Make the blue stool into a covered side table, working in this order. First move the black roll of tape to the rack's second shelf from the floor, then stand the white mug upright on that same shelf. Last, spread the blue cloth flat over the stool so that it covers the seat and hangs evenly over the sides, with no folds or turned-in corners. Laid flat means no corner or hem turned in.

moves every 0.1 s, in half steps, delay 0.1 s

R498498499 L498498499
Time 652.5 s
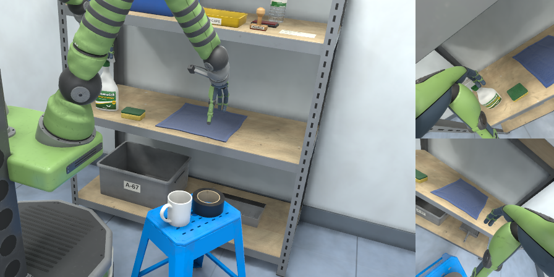C525 R518633579500600500534500594118t515472641i523610644m506610644e456508525 L400616662500600500467500406118t515527641i523390644m506390644e352512566

Rt500499500i500502499
Rt500493496i500509495m500505497
Rt500486492i500516490m500513492
Rt500483488i500514489m500520487
Rt500485488i500514489m500513490
Rt500491491i500510492m500511491
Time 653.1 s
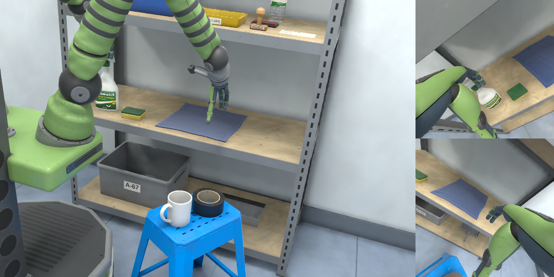C525 R518633579500600500534500594118t515458633i523625634m506624635e456508525 L400616662500600500467500406118t515527641i523390644m506390644e352512566

hold
hold
Ri500500501m500500501
R499506494500498500500t500505506i500494506m500493506
R503516487500496503500t500510511i500488510m500487510
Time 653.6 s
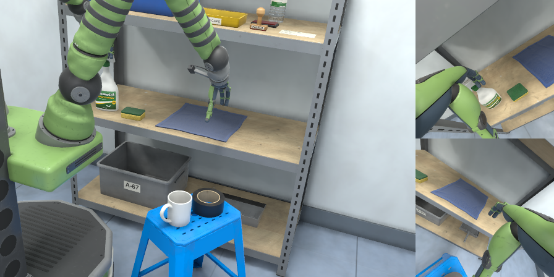C525 R518633579500600500534500594118t515449624i523635627m506634627e456508525 L400616662500600500467500406118t515527641i523390644m506390644e352512566

R507538472501492508500t500510510i500491507m500492506
R510558459501486511500t500503501i500493502m500496501
R511580448500482513500t499495497i500495503m500496503
R511594442500478513500i500498502m500498502
R506604438500478513500t500499500
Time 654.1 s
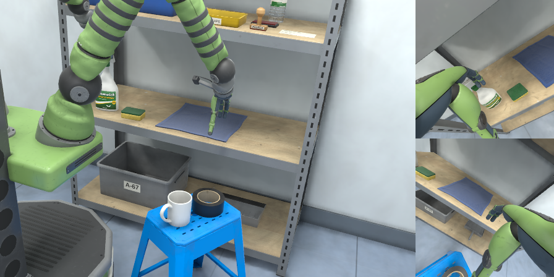C525 R520643573494600500526501596118t515460634i523622636m506623636e465513527 L400616662500600500467500406118t515527641i523390644m506390644e352512566

R502608437502478510500t501500500
R496610441503478505500t500501500
R490612446503480503500e584578488
R486614450503480500500
R485614457504482498500t500498499
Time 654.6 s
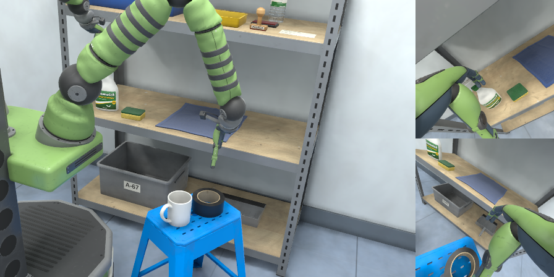C525 R520667560487599500510501600118t515463636i523621637m506622637e486528528 L400616662500600500467500406118t515527641i523390644m506390644e352512566

R488604467504484498500
R492592478503488500500
R496568486500492500500
R497544495500494500500
R498520499
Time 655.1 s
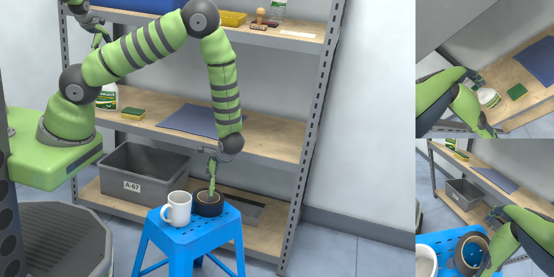C525 R518690553487599501498499600118t515461635i523621637m506622637e500546525 L400616662500600500467500406118t515527641i523390644m506390644e352512566

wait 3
R498498499
hold
hold
R498496499
hold
hold
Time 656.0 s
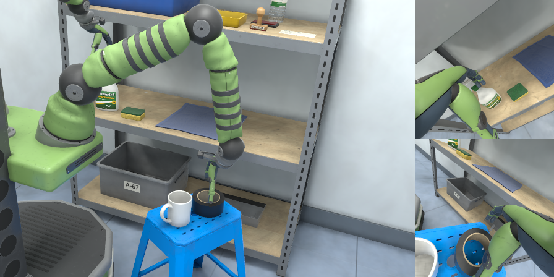C525 R518693553487599500497499600118t515461635i523621637m506622637e501548525 L400616662500600500467500406118t515527641i523390644m506390644e352512566

hold
R497504497t500503501i500497502m500497502
R497514497t500505502i500495503m500495503
R495530496t500505502i500495503m500495503
R497542497t500505503i500495503m500495503e520538488
R497548497t500505504i500495503m500495503
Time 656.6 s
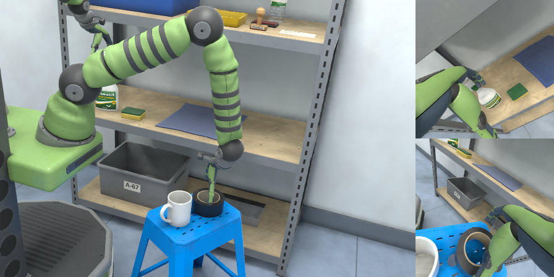C525 R518695553487599500497499600118t515466637i523617640m506617640e502550525 L400616662500600500467500406118t515527641i523390644m506390644e352512566

R500548497i500495503m500495503
R498538499t500506503i500495502m500495502
R498528499t500494497i500494501m500495501
Rt500494497i500495500m500495500
Rt499500500i500496500m500495500
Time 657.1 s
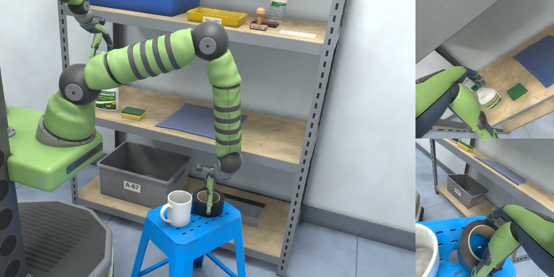C525 R518704552487599500497499600118t516471640i523608644m506609644e506558523 L400616662500600500467500406118t515527641i523390644m506390644e352512566

Rt500497498i500501500m500495500
R498498499t500492496m500495500
Rt500508504i500497500m500499500
Rt500525510i499488501m500496500
Rt500535511i499481501m500492500
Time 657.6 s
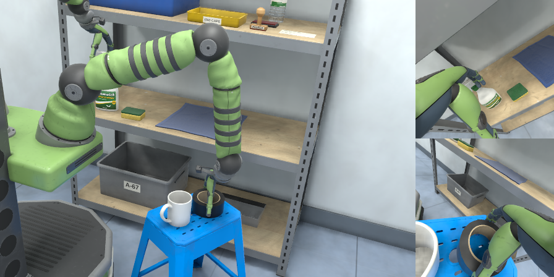C525 R518705552487599500497499600118t515465637i523606644m506603644e507559523 L400616662500600500467500406118t515527641i523390644m506390644e352512566

R497496500t500527507m500491500
R497488500t500524506i499481501m500489500
R498474499i499480502m500487500
R500448500t501522506i498479502
R500430500i498478501
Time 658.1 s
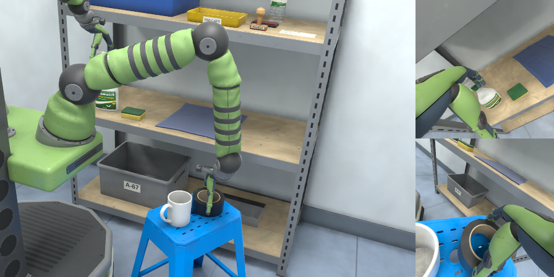C525 R517704552487599500497499600111t515479643i524605644m506604644e506558524 L400616662500600500467500406118t515527641i523390644m506390644e352512566

R500428500t501525506m500487500
R497444500
R498468499
R498486499
hold
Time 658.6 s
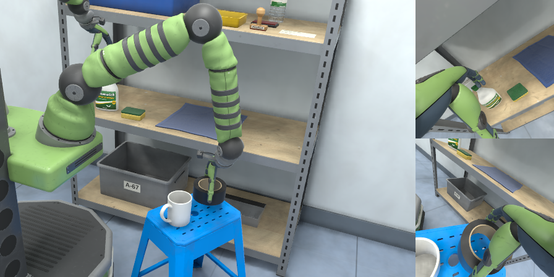C525 R517692552487599500497499600112t515478643i523604644m506604644e501547525 L400616662500600500467500406118t515527641i523390644m506390644e352512566

Rt502523506i498477501
hold
R499496502
R502490507500502500500
R508482519
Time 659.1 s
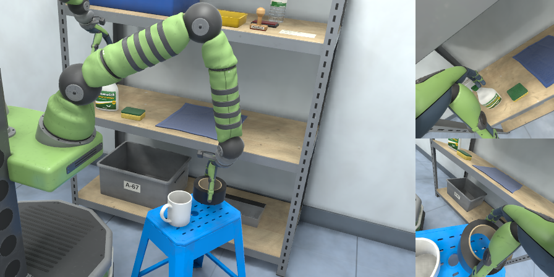C525 R518691552487599500497499600113t515476642i523604645m505603644e500547525 L400616662500600500467500406118t515527641i523390644m506390644e352512566

R520466539500506500500
R530452558500506500500
R542436575500510500500e479466527
R548428587501510498500
R553424597501512498500t501524506i498478501
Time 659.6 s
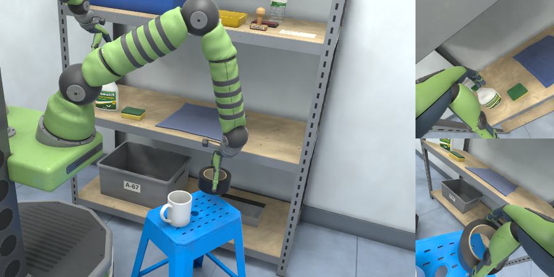C525 R522684562487599501501499600113t515476642i523604645m505603644e498543530 L400616662500600500467500406118t515527641i523390644m506390644e352512566

R554424599501512498500
R555428601500512500500
R555434601500510500500
R557448605
R557460608501504498500
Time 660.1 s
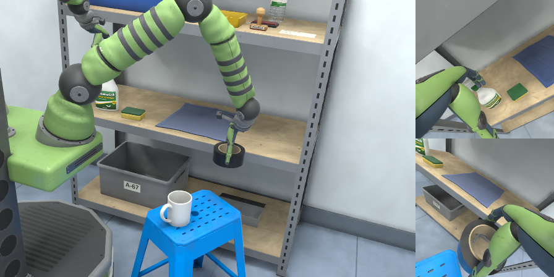C525 R535669583487599502510499600111t515477643i523604645m505603644e493536538 L400616662500600500467500406118t515527641i523390644m506390644e352512566

R559480612501500498500e520534555
R559492614t500521506i498478501m501487500e525546558
R561502616501496498500e529558567
R557502618e525562574
R556504612501496498500e524568576
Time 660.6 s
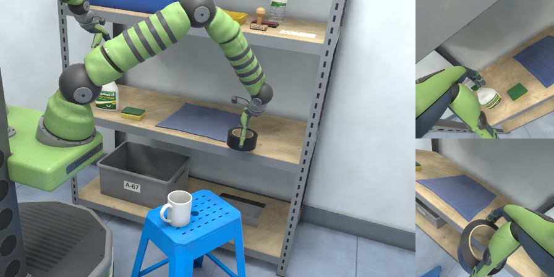C525 R548665608487599502510499599114t515474641i523604645m506603645e497543552 L400616662500600500467500406118t515527641i523390644m506390644e352512566

R550508607e520570570
R542518582501498498500e519568556
R528528558501498498500e516560541
R514536527e515548523
R504538511e514538511
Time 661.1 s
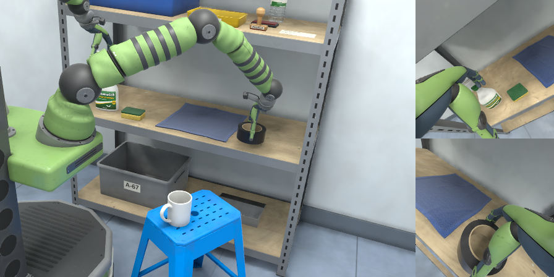C525 R559669629487599502508499600114t515474641i523604645m506603645e501558566 L400616662500600500467500406118t515527641i523390644m506390644e352512566

R499532502e510526503
R498524499t501523507m501488500e509520502
R498512499e504512501
Re502506501
hold
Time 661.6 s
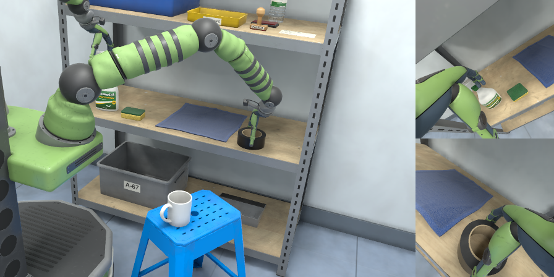C525 R560676631487599502507499600115t515473641i523603645m506603645e503563567 L400616662500600500467500406118t515527641i523390644m506390644e352512566

hold
R497502497500500500500t501517506i498484501m501491500
R497500497t500506502i499495501m500497500
Rt500500499i500501500m500501500
R497496497t500501499i500501500m500501500
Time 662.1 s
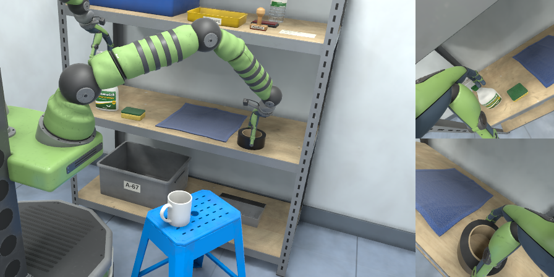C525 R560676631487599501507500600118t515471640i523604645m506604645e503563568 L400616662500600500467500406118t515527641i523390644m506390644e352512566

R498488499t500497499i500501499m500500499
R497476497t500499500i500493500m500495499
R498450496t500510505i499485502m500491500
R495430491t500516507i499483502m500491500
R485430477501494498500t500510504i499490501m500496500e484448472
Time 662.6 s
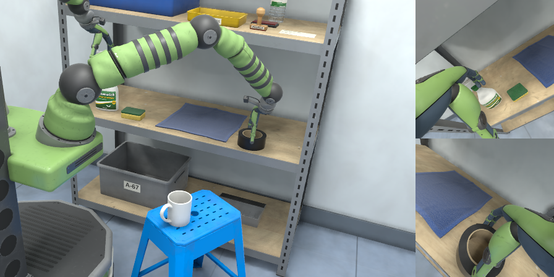C525 R560671631487599502508499600110t515473641i523597645m506599644e502561568 L400616662500600500467500406118t515527641i523390644m506390644e352512566

R471444456503490500500t500518505i500483497m500483498
R452466428504484498500t500497499i501512498m500506500
R439480407504480498500t500491497i501521499m500516500
R428488391505478497500t500483495i501526499m500523500
R425490389507476498500
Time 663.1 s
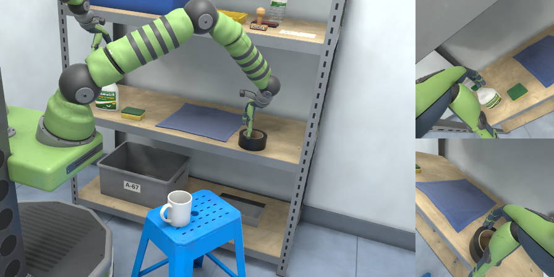C525 R551662618489599503497497600111t515478643i523603644m506604644e498548558 L400616662500600500467500406118t515527641i523390644m506390644e352512566

R423492385507476498500i500505499e482452427
R423494385506474499500e481458431
R423496385504474498500e479462437
R422498386503474500500e477466446
R422502386503474500500
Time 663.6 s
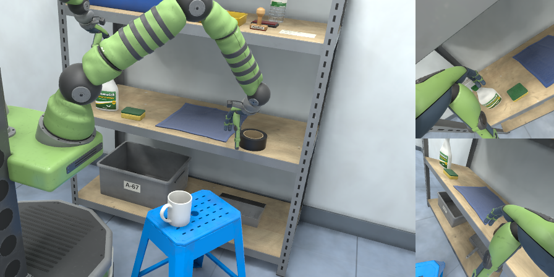C525 R535661593490599505479493597118t515471640i523612643m506612643e493537543 L400616662500600500467500406118t515527641i523390644m506390644e352512566

R422504386503474500500
R422508386503474500500
R422510386501474498500
R422516386501474498500
R421518388500474500500
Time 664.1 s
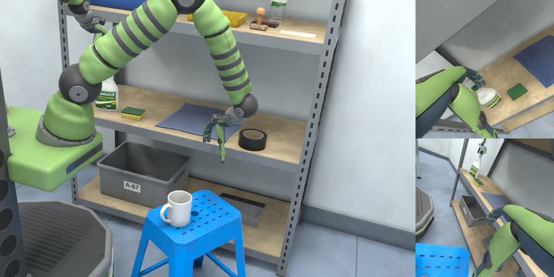C525 R518663568491599506460491591118t515471640i523612643m506612643e488531533 L400616662500600500467500406118t515527641i523390644m506390644e352512566

R421520388498474499500
R422522389498474499500e492496465
R423528392500472497500
R426536394501472498500
R436548410501472498500
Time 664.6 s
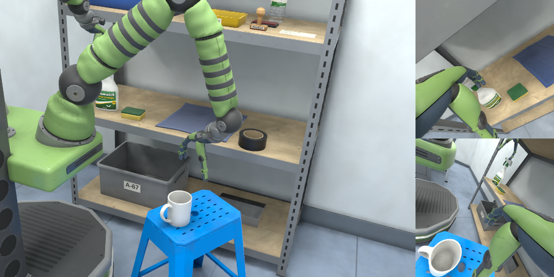C525 R501668543492600504442492581118t515471640i523612643m506612643e486529525 L400616662500600500467500406118t515527641i523390644m506390644e352512566

R451558433501476498500
R470554461500482500500
R485542480500488500500
R494524495
hold
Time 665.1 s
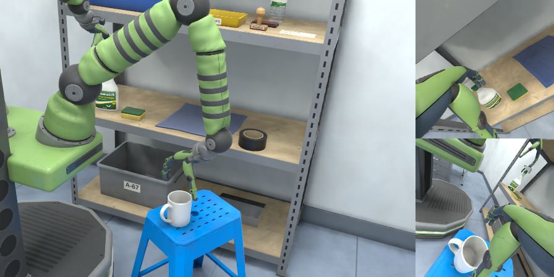C525 R493679532492600504431491571118t515471640i523612643m506612643e492536522 L400616662500600500467500406118t515527641i523390644m506390644e352512566

hold
R500498500
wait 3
R501506498t500505502i500495500m500494500
R501514496
R502530494i500496501
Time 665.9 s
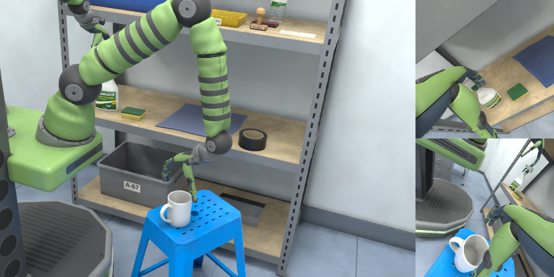C525 R493681532492600504430491571118t515473641i523609643m506609643e493537522 L400616662500600500467500406118t515527641i523390644m506390644e352512566

R503542493t500503501i500493500m500494500e529538490
R502552494t500507501i500494500e533546488
R501552496i500495500m500495500
R500542497t500505500i500494500m500495500
R498528499t500504501i500494500m500495500
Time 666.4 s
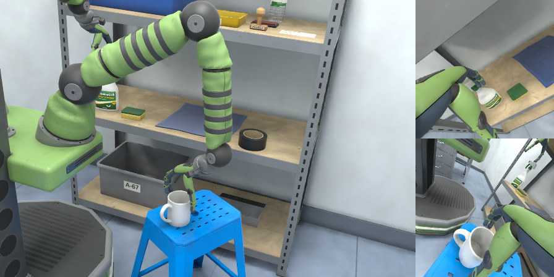C525 R494691531491600504430491571104t515482643i523600644m506601643e499545520 L400616662500600500467500406118t515527641i523390644m506390644e352512566

R498514499t500504502i500494500m500495500
Rt500504500i500494500m500495500
Rt500501501i500494500m500495500
Ri500495500m500495500
Rt500504499i500495500m500495500
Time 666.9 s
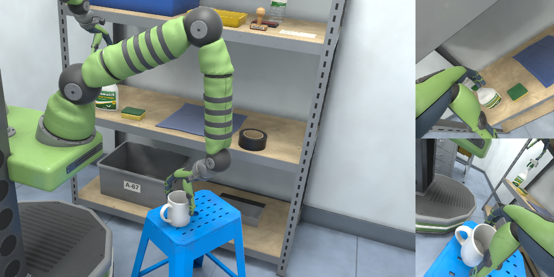C525 R494694530492600504430491571091t515486645i523590643m506592643e501549520 L400616662500600500467500406118t515527641i523390644m506390644e352512566

Rt500506498i500500501m501495500
Rt500505499i500501500m501495500
R500496500t500508504i499494500m500497500
R500488500t500518507i499485499m500493499
R499472502t500528507i499479497m500488498
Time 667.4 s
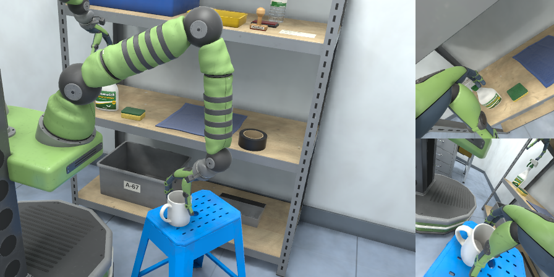C525 R494694530492600504430491571088t515487644i523590644m506591644e501549520 L400616662500600500467500406118t515527641i523390644m506390644e352512566

R497448500t501529505i498478497m500487498
R497430500t501525504i498477497
R498430499i498479497m500486497
R498446499
R498468499
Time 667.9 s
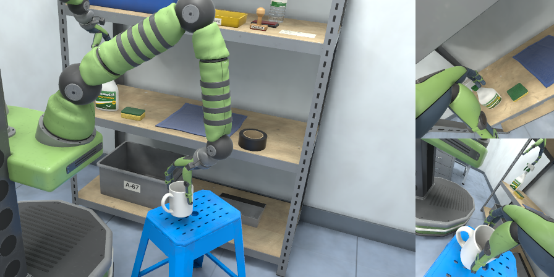C525 R494682530492600504430491571078t515496648i524587644m506590644e495540521 L400616662500600500467500406118t515527641i523390644m506390644e352512566

hold
hold
hold
R506492505500502500500
R517486514500506500500
R537476530500514500500
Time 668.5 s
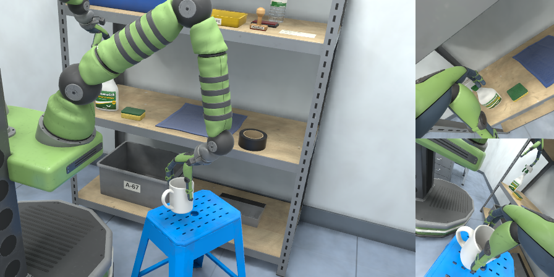C525 R495680531492600504431491572077t515496648i524587644m506590644e493537522 L400616662500600500467500406118t515527641i523390644m506390644e352512566

R555468544500522500500t501519503e491490505
R572458558500530500500e488486508
R583452566503534500500e488486508
R590446573503536500500e489486514
R594446575503538500500e492488514
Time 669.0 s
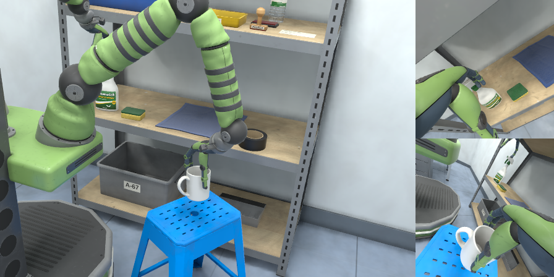C525 R509672542492600506446491584076t515496648i524585644m506588644e491534524 L400616662500600500467500406118t515527641i523390644m506390644e352512566

R592446574503538500500
R593446572501538498500
R592446574501538498500
R592448574501538498500
R591452575503538500500
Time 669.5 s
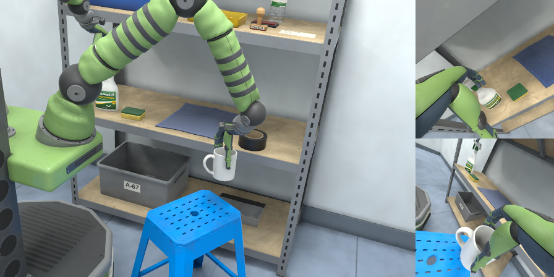C525 R530661559494599508472490596077t515496648i524585644m506588644e489532528 L400616662500600500467500406118t515527641i523390644m506390644e352512566

R592456577503538500500
R594462578501540498500
R594468581501540498500
R596478582501542498500e518522525
R594488584503542497500
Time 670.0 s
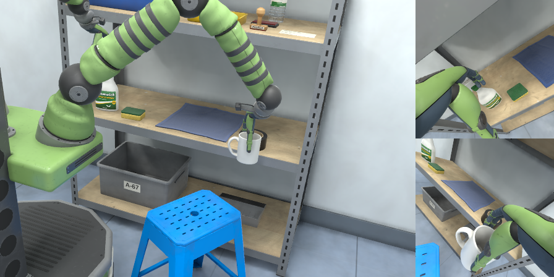C525 R551653576496599511502489599077t515496648i524585644m506588644e491533533 L400616662500600500467500406118t515527641i523390644m506390644e352512566

R595496586503542497500t502519502m500488498
R591500588503542497500
R590500593501542498500
R588502591501542498500
R587502593503542497500
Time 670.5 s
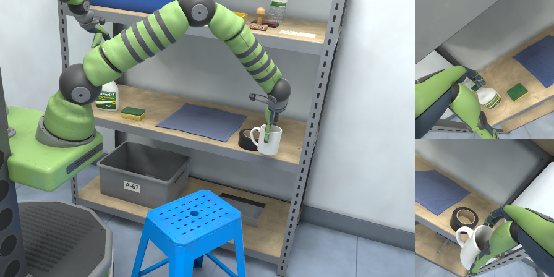C525 R572653596500599512533488594081t515492646i524586644m505589644e496540542 L400616662500600500467500406118t515527641i523390644m506390644e352512566

R584502593501542496500t501522504i498481497m501489498
R581504591501542496500e519552569
R575506586500538497500e516556572
R560516566500530497500
R541526545500520497500
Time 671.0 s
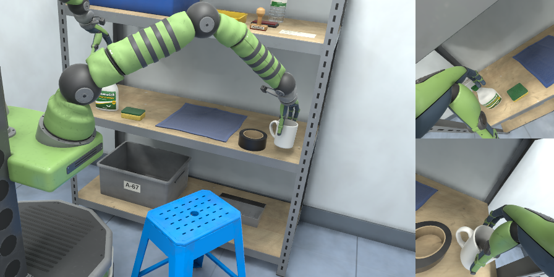C525 R590655616504599512560487579079t515494647i524586644m506589644e500551557 L400616662500600500467500406118t515527641i523390644m506390644e352512566

R521536522500512497500
R508540506
R500534500
R498524499
R498512499
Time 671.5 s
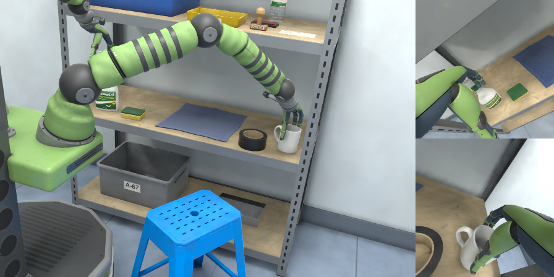C525 R595663621506599512565487575079t515494647i524586644m506589644e503559563 L400616662500600500467500406118t515527641i523390644m506390644e352512566

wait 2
Rt500519503i498480497m500488498
hold
R498500499t500514502i498485498m500491499
Rt500505501i499495500m500497500
Rt500500501i500501500m500501500
R498498499t501501499i500501500m500501500
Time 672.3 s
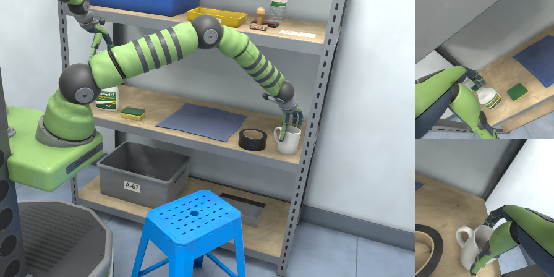C525 R595664621507599512565486575082t515492646i523587645m505589645e503560563 L400616662500600500467500406118t515527641i523390644m506390644e352512566

R498494499i500502500m500502500
R498484499t500499498i500503500m500503500
R497472500t500497500i500506500m500507500
R497448500t500490499i500516499m501514499
R497430500t500479493i499520499m501517499
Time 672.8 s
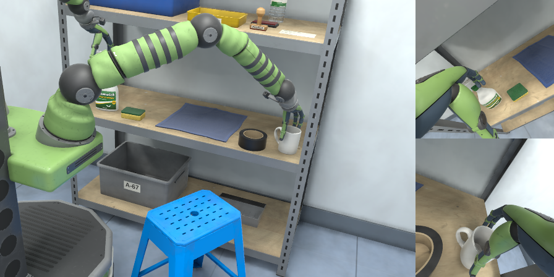C525 R595662621507599512565487575093t515488645i524594645m505597645e503559563 L400616662500600500467500406118t515527641i523390644m506390644e352512566

R498432499t500481493i499512499m500510499
R498448499t500493498
R497470500t500502501
hold
hold
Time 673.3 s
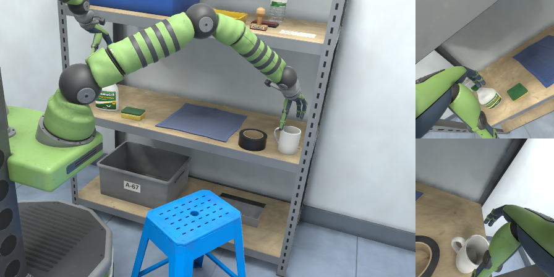C525 R595651621507599512565487575118t515472641i523610644m506610644e499553564 L400616662500600500467500406118t515527641i523390644m506390644e352512566

hold
R487498500500498500500t500507502i500497500m500497500 L506504499501500498500t500498501i500503500m500503500
R473498504500496500500t500512503i500491500m500491500 L518514497503500500500t500493502i500508500m500508500
R448496510500494503500t499513503i500487500m500488500e489472488 L541528497506502499500t500489502i500512500m500512500
R427496518499492504500t500511500i500487500m500488500e482462488 L562542493508502499500t500490502i500512500m500512500
R402496524498488506500t500507499i500487500m500488500e472450487 L583556492510504498500t500492502i500512500m500512500
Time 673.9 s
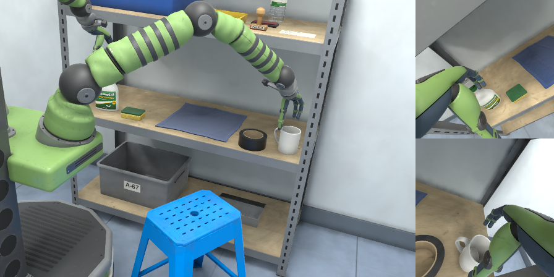C525 R591651622506599512564487576101t515484644i523600644m506601644e498550564 L403618662500600501466501406107t515520643i523398644m506398644e355513565

R385496528495486506500t500505499i500487500m500488500e466448491 L599564492512504497500t500490500i500512500m500512500
R375496528495484506500t500506501i500489500m500488500 L606570493511504496500i500512500m500512500
R372496528493484505500i500495500m500495500 L607572491510504498500t500495499i500505500m500505500
R371498530493482505500t500506498i500497500m500495500 L607570491t500495498i500505500m500505500
R371496530492482504500t500506499 L607570494504502498500t500491500m500504500
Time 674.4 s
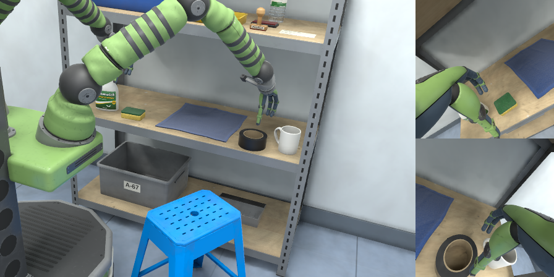C525 R567651627501600509556492582075t515493646i523582644m506583644e491539560 L424632661501600509464509407079t515510645i523416644m506416644e373527564

R371496530492480501500e466460498 L607570494500502497500t500491501m500503500
R372498531490480500500t500505502i500495500m500497500e468464498 L609572495496502499500t500496501i500505499m500503499
R385508528491480498500t500502500i501500500m501500500e478478498 L609570495492502501500i500501500m500501500
R402524524493482499500t500503500i500499500m500499500 L608572497489502501500t500499500i500499500
R432550515494486501500t500501499i500502500m500501500 L602576497486502502500
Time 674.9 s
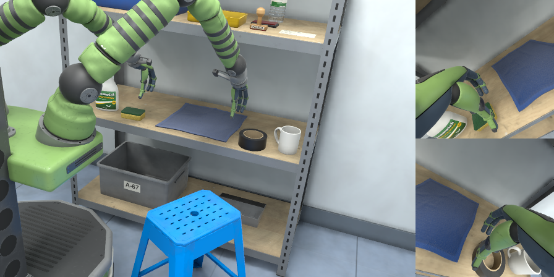C525 R539651634500600503544498590064t515500646i523578644m506579644e483530559 L449648660501600508463507408064t515500645i523422643m506420643e390547564

R455574508494490501500 L591582499486502502500m500499500
R476590504497492500500 L567588500489502501500
R489590501497494500500 L542586498493502499500
R496568499 L518568497
R497544500500498500500 L504546498
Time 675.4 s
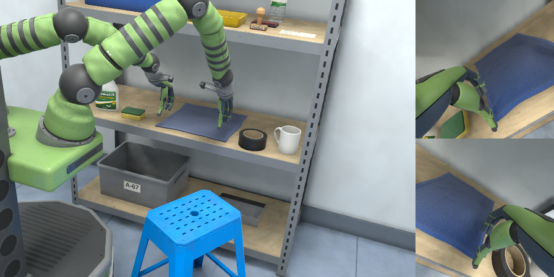C525 R529667636500600499536501593062t515503645i523580644m506580644e493539556 L467667659498600499461498408064t515499645i523420644m506419644e399567574

R498520499 L497524500
hold
R500500500
hold
hold
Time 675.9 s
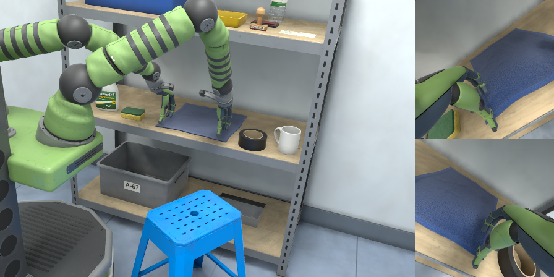C525 R529673636500600499535501594062t515503645i523580644m506580644e498546553 L468674659499600498461498408064t515499645i523420644m506419644e401571575

hold
hold
L498496499
L497494500
hold
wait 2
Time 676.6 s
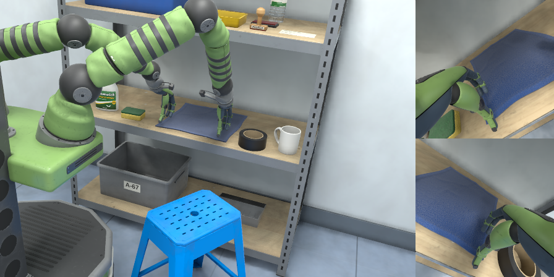C525 R529673636500600499535501594062t515503645i523580644m506580644e498546553 L468673659499600498461498408064t515499645i523420644m506419644e400570575

R498502499t499503500i500497500m500497500 L497502497t500497500i500503500m500503500
R498508499t499505501i500495500m500495500 L497508497t500495501i500505500m500505500
R498518499t500505501m500495500 L498520496t499495501m500505500
R497524500t500505500i500495500m500495500 L498526499t499495500i500505500m500505500
R498526499t500504500i500495500m500495500 L498528499t500496500i500505500m500505500
R498522499t500504500i500495500m500495500 L498524499t500495500i500505500m500505500
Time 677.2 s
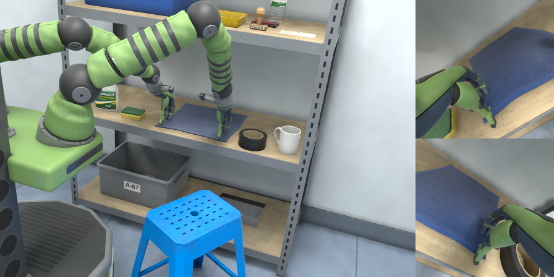C525 R529677636500600499535501594049t515510646i523574644m506573644e500549552 L467677659499600498461498408051t515492646i523426644m506426644e401572575

R498518499t500505500i500495500m500495500 L498518499t500495500i500505500m500505500
R497512500t500505500i500495500m500495500 L498514499t500495500i500505500m500505500
R497508500t500505500i500495500m500495500 Lt500495500i500505500m500505500
Rt500505500i500496500m500495500 Lt500495500i500505500m500505500
Rt500505500i500496500m500496500 Lt500495500i500504500m500504500
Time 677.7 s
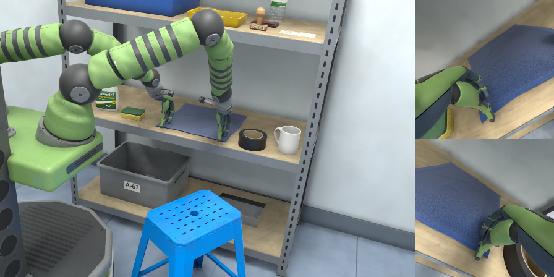C525 R529680636500600499535501594033t515518647i523565643m506565643e504554550 L468680659500600498461498408034t515483647i523434643m506434643e402575576

Rt500505500i500496500m500496500 Lt500495500i500504500m500504500
Rt500505500i500496501m500496501 Lt500495500i500504501m500504501
Rt500505500i500496501m500496501 Lt500495500i500504501m500504501
Rt500505500i500496501m500496501 Lt500495500i500505500m500504500
Rt500505500i500495500m500495500 Lt500495500i500506500m500505500
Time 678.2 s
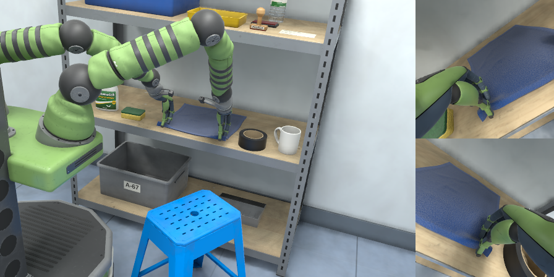C525 R529680637500600499535501594019t515525647i523559644m506558644e504555550 L468680659500600499461499408019t515476647i523441644m506441644e402575576

Rt500505500i500495500m500495500 Lt500495500i500505500m500505500
Rt500504500i500495500m500495500 Li500505500m500504500
Rt500504499i500495500m500495500 Lt500496499i500505500m500504500
Rt500504499i500495500m500496500 Lt500496499i500505500m500504500
Rt500505499i500495500m500496500 Lt500495499i500505500m500504500
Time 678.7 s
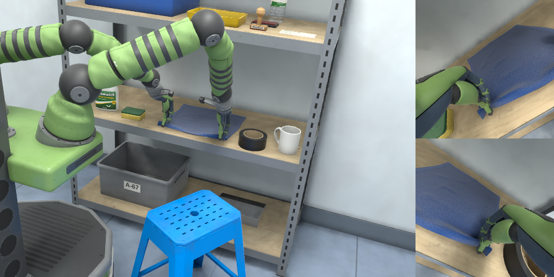C525 R529680636500600499535501594007t515529646i523551644m506551643e504555550 L468680659500600498461498408007t515471646i523449644m506448643e402575576

R497502495t499500500i500501500m500495500 Lt499500500i500501500m500504500
R495494493i500501500 L497496495m500505500
R495484491t500505500i499496499m500499499 L495486491i500499500m500505500
R494464485t501518499i498489496m500496497 L491466485m500505500
R492450481t502530496i497483492m500493495 L491450482t500499500m500506500
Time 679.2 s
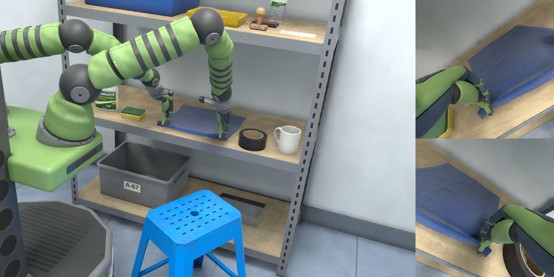C525 R529679636500600499535501594005t515529646i523550644m506548644e503553550 L468679659499600498461498408004t515471646i523450644m506453644e401574575

R492448481t502533495i496482491m500491495 L491448482i500501499m500503499e490468474
R491462485 L493462487t501488500i498508497m500504497
R495478493m499490495 L495478493t501476498i497514494m499507495
Lt502467496i496517492m499510494
hold
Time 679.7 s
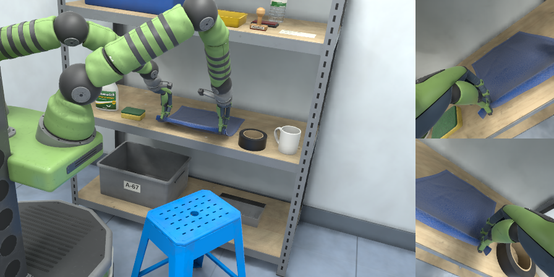C525 R528671633500600499535501594002t514532646i522549644m506549643e498544549 L466671656500600498461498408002t515470647i523452643m506454645e400568571

Lm500511494
Lt503469495
hold
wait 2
Le496486517
Le492476529
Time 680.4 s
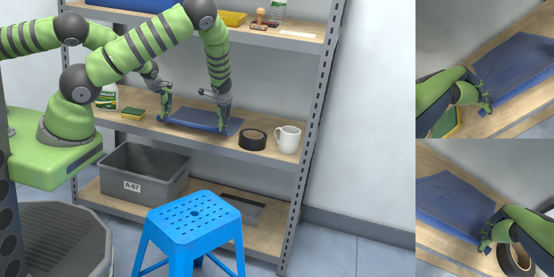C525 R528671633500600499535501594002t514532646i522549644m506549643e497544550 L466671656499600498461498408001t515469647i522452643m507453645e400568571

Le490470535
Le489474532
Le489476532
Le489480532
Le488480531
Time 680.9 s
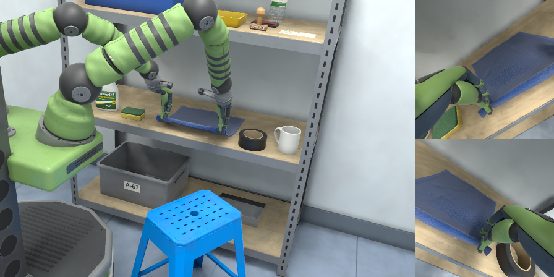C525 R528671633500600499535501594002t514532646i522549644m506549643e498544549 L466671656499600498461498408001t515469647i522452643m507453645e398562577

Le489482532
Le489482532
Le488484534
Le488486534
Le487486536
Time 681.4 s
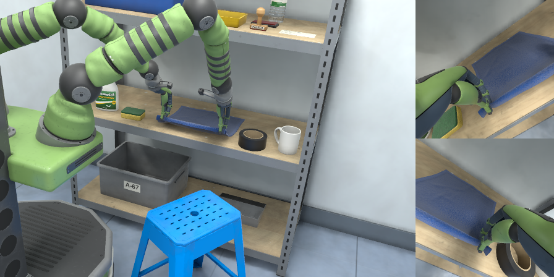C525 R528671633500600499535501594002t514532646i522549644m506549643e498544549 L466671656499600498461498408001t515469647i522452643m507453645e395558584

Le488486537
Le487486538
Le485488542
Le485490544
Le482490547
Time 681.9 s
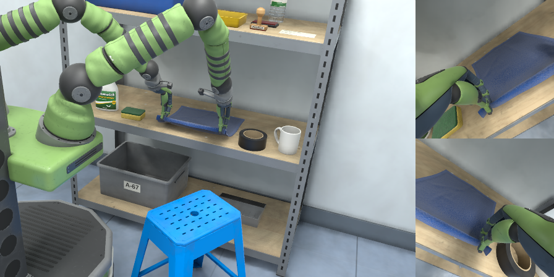C525 R528671633500600499535501594002t514532646i522549644m506549643e498544549 L466671656499600498461498408001t515469647i522452643m507453645e392555592

R498496496 L497496497e483490543
R495492491 L495492491e487488523
R491486480 L489484481501502498500e490482497
R484474462 L485472465e491470470
R478462444499502502500 L477464448503504497500e487458449
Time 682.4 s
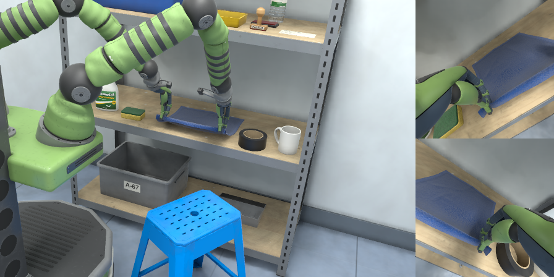C525 R527670632500600499535501594002t514532646i522549644m506549643e497543548 L466670654500600498461498408001t515469647i522452643m507453645e389552598

R472448423 L472448429503504497500
R465438410499502502500 L465438416504506495500
R459432398499502502500 L461430405504506495500
R456430392497502503500e417416444 L459428401505506497500
R455428390e403414455 L459428398505506497500
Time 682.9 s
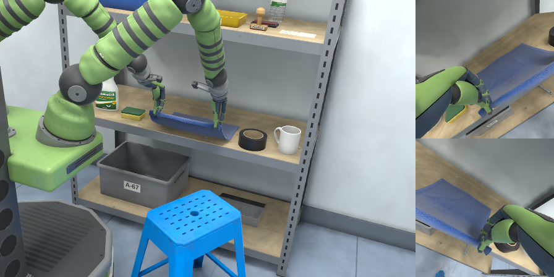C525 R521657613499600498537502593002t514532646i522549644m506549643e488531535 L459657637503600501457502410001t515468647i522452643m507453645e384539582

R456428388497502503500e394416466 L462428397504506495500
R465428387497504503500e386422475 L471428399505508494500
R475432388497506503500 L484432405505512494500
R495442391496510505500 L504440416505516494500
R515450399496512505500 L527450432506518492500
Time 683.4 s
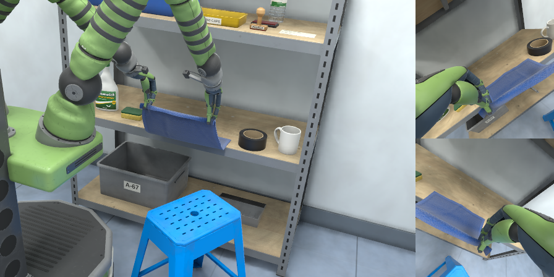C525 R514643591497600497539504592002t514532646i522549644m506549643e465513527 L454643617508600504453507412001t515468647i522452643m507453645e372526561

R541462410496516505500 L557462451506522492500
R562472419496518505500 L583474464506524489500
R582482430496520502500 L607482478506528489500
R593490436496522502500 L621490484504528488500
R600494442498522499500 L628494490503528487500
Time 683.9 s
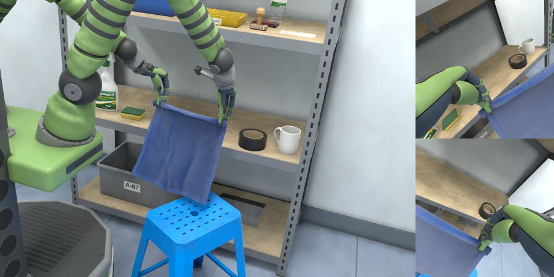C525 R525635570494600495551507586002t513532646i522549644m506549643e457509525 L470635606516599507438516423001t515468647i522452643m507454645e371527556

R603496449498520499500 L631498490501526486500
R603498452498518496500 L632500493501526486500
R603498457498518493500 L633500494501524486500t502470495
R602502459499516492500 L632504496501522486500
R600506462499516492500e554538487 L626510493500520487500
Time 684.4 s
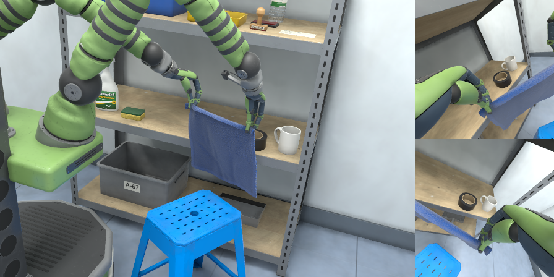C525 R548635560495600495563507577002t513532646i522549644m506549643e467514524 L500635604526597505426523437000t515468647i522452643m507454645e383538565

R586520466499514492500 L612522492499518489500
R568534470499512494500 L592536494496516492500
R544554477497508497500 L563554495495510496500
R525570482497506500500 L535572495493506499500
R503588484496504502500 L507588488492504504500
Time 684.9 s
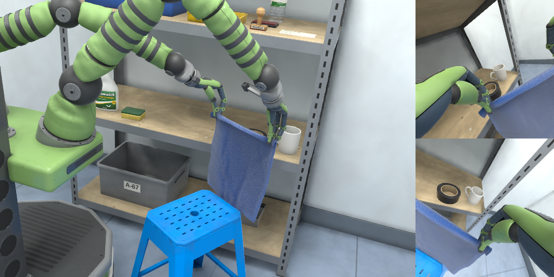C525 R565643553498600494570506571002t513532646i521549644m506549643e478523521 L521642602530595500420526445000t515468647i522452644m507454645e395556578

R483596476493502505500 L485598483491504508500
R464594468492502507500e539540480 L467594471489502514500
R451586458491502511500e529532477 L453586462486502517500
R439574448491504511500e518522481 L440572450485502519500
R433564443490504512500 L434564445484502520500
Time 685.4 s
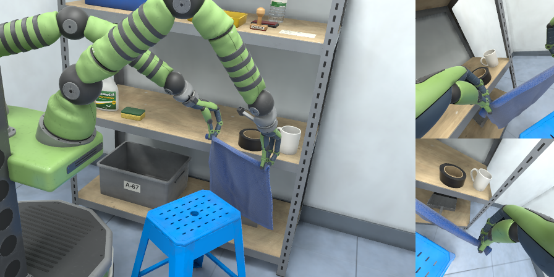C525 R559663546492599489571513569002t513532646i521548644m506549643e487531518 L516663596522597492418514445000t515468647i522452643m507454645e399565581

R428558440490504512500 L430556441482502522500
R428556437489504514500 L428556440481504523500e495496532
R428556437489504514500 L428556440481504523500e495500535
R428554437489504514500 L428556440482504522500e496504533
R426554438489502514500 L428554440482504522500e499508530
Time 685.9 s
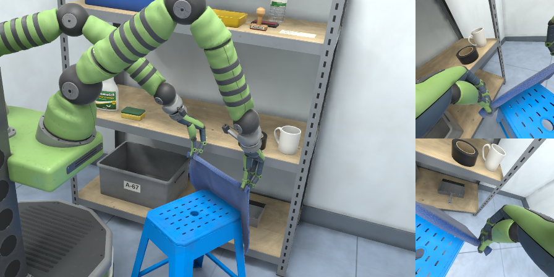C525 R543676533482597482571525565002t513532646i521548644m506549643e489534515 L500676582505597478416493446000t515468647i522452643m507454644e397564584

R428556437489502514500 L428554440482504522500e501514531
R428556437489502514500 L428556440481502523500e502518530
R428556437489504514500 L428556440482504522500e505524529
R429556438489504514500 L431556439482504522500e506528525
R431554442490504512500 L433554443484504520500e506530525
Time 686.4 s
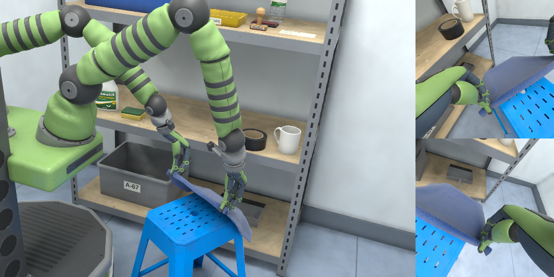C525 R529688520472593475569537562002t513532646i521548644m506549643e492539511 L486687570491594467417474450000t515468647i522452643m507454644e398566590

R439546448491502511500 L440548450483502517500e505530522
R447538455492502509500 L448540456486502514500e505528519
R453534460494502508500 L452536461490502512500e504524514
R454534461494502508500 L456534462491502511500
R456534462497502507500 L456534465491502511500
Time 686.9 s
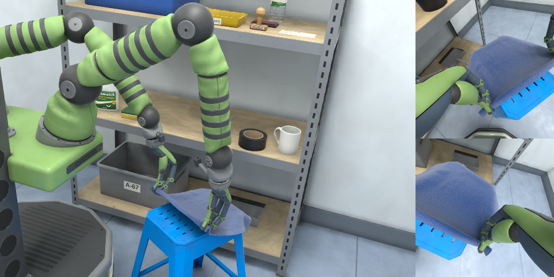C525 R514699508464588470567547557002t513532646i521548643m506549643e495545506 L471698557477587457421458456000t515468647i522452643m507454644e399571594

R461530466495500506500 L459532467490502510500
R469522472496500505500 L469522475492502507500
R478514482497500503500 L478516482495502506500
R488508490 L488508490
L494502495499500502500
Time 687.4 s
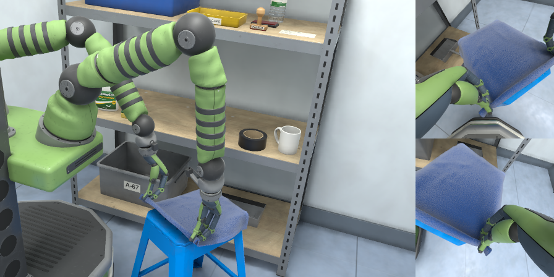C525 R507704501460586468565551556002t513532646i521548643m506549643e496550501 L464704551471583453423451459000t515468647i522452643m507454644e399575595

hold
hold
hold
hold
hold
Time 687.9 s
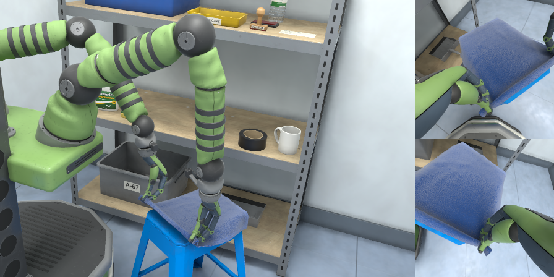C525 R507705501460586468565551556002t513532646i521548643m506549643e496550500 L464704551471583452423450459000t515468647i522452643m507454644e399575595

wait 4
R498496499
Rt503522498i499489494m500495497 Lt501478497i498510494m499505496
R498494499t502503500i501503498m500506499 L499496502t500497500i500497499m500493499
R498494499t502489500i501513500m500513500 L499494502t500511500i501486500m500487499
R498488499t501484500i500514500m500513500 L499488502t500515500i501486501m500485500
R499480502t500485500i500511501m500509501 L498480499t500515500i501489501m500488501
R499460502t500494500i500504501m500503501 L498460499t500506500i500496501m500495501
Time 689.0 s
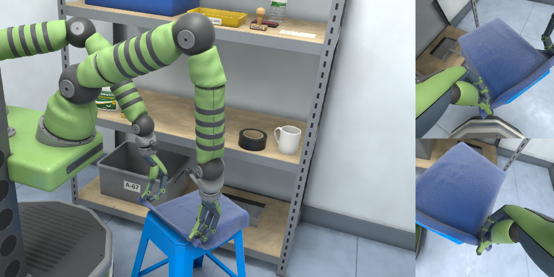C525 R507704501460586468565551556022t515524647i523560643m506561643e496550501 L464704551471583452423450459021t515477647i523440643m506441643e399575596

R499446502 L498446499t500501500
R498446499i500499500m500499500 L500444500i500501500
R498458499 L498458499
R498476499 L498476499
hold
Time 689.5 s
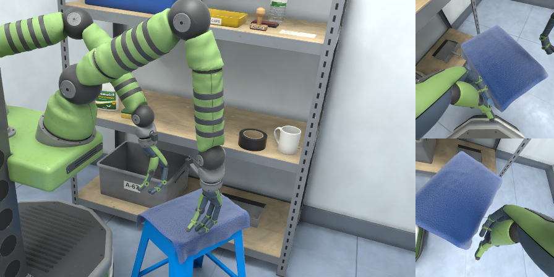C525 R507694501460586468565551556031t515518647i523564644m506564644e492541506 L464694551471583452423450459031t515482647i523436644m506436644e397568597

hold
hold
L499498502
hold
hold
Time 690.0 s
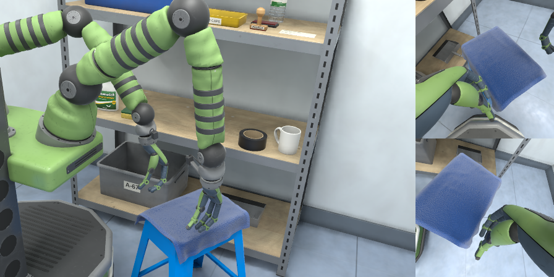C525 R507693501460586468565551556031t515518647i523564644m506564644e492540507 L464693551471583452423450459031t515482647i523436644m506436644e397567597

L499500502
hold
hold
L500498500
hold
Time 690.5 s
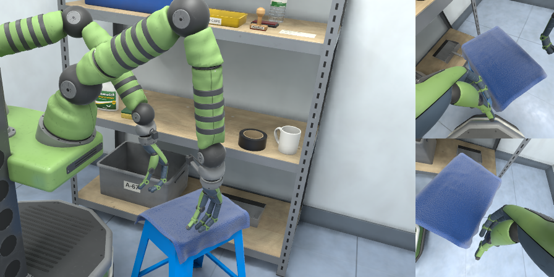C525 R507693501460586468565551556031t515518647i523564644m506564644e492540507 L464693551471583452423450459031t515482647i523436644m506436644e397567597

R498496499t500496500i500504500m500504500 L497496500501500498500t500504500i500496500m500496500
R497488500501500498500t500490499i500509500m500510500 L491488505503500497500t500509500i500490500m500490500
R494476501504500495500t500485499i500514500m500514500 L479476514504498495500t500514499i500486500m500486500
R488456503508500491500t500483498i500516500m500516500 L462456526509498492500t500517498i500484500m500484500
R485440503510500488500t500483497i500517500m500517500 L450440534513496490500t500517497i500483500m500484500
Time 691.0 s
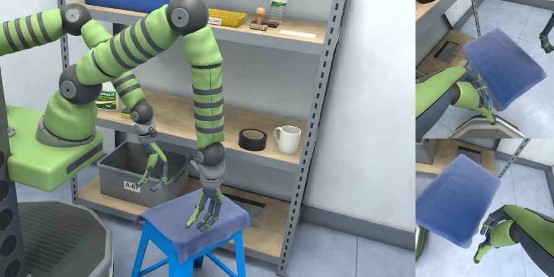C525 R507692501461586469566550556050t515509646i523573644m506574644e490539506 L463692552473584453423452459050t515491647i523426644m506426644e396564596

R483428505513502484500t500484499i500517500m500517500 L442430540514496488500t500517499i500483500m500483500
R483432505511500486500t500484499i500517500m500517500 L443432539514496488500t500516499i500483500m500483500
R485446503509500489500t500488500i500513500m500513500e446460485 L454446532512496492500i500487499m500487499
R490466502508500493500t500491499e468476498 L469464519t500511497
R496484502t500494498 L484484510504498498500m500497500
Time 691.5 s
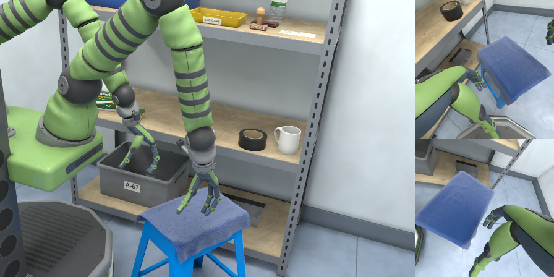C525 R504679503469592475570539559102t515484645i523601644m506601644e475527499 L452679560481590461420463452102t515516644i523399644m506400644e386542586

Lt500504499
L497498500t500499500
Lt500499500
hold
hold
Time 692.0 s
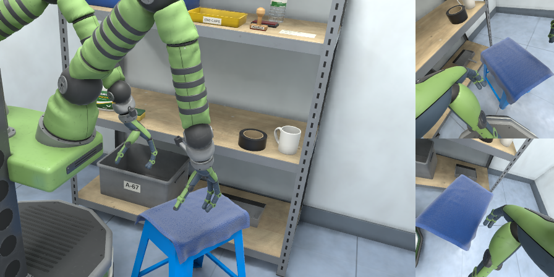C525 R504677503470593477571537560110t515478643i523603644m506603644e474526499 L450677562482591462421464451109t515521643i523397643m506397644e384540583

hold
L498500499
hold
hold
hold
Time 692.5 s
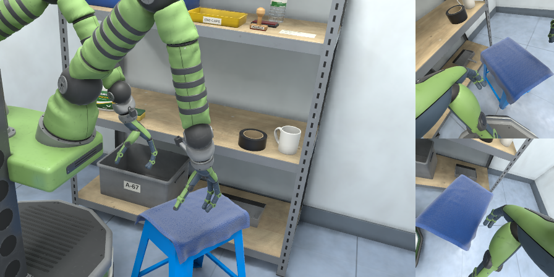C525 R504677503470593477571537560110t515478643i523603644m506603644e474526499 L450677561482591462421464451110t515521643i523397643m506397644e384540583

hold
hold
hold
hold
hold
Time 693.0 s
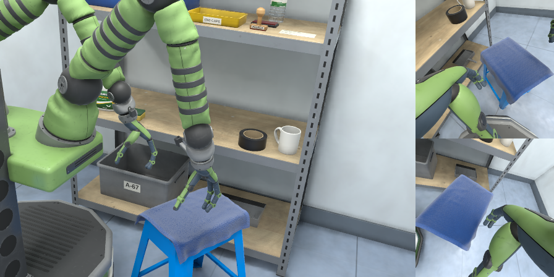C525 R504677503470593477571537560110t515478643i523603644m506603644e474526499 L450677561482591462421464451110t515521643i523397643m506397644e384540583

done
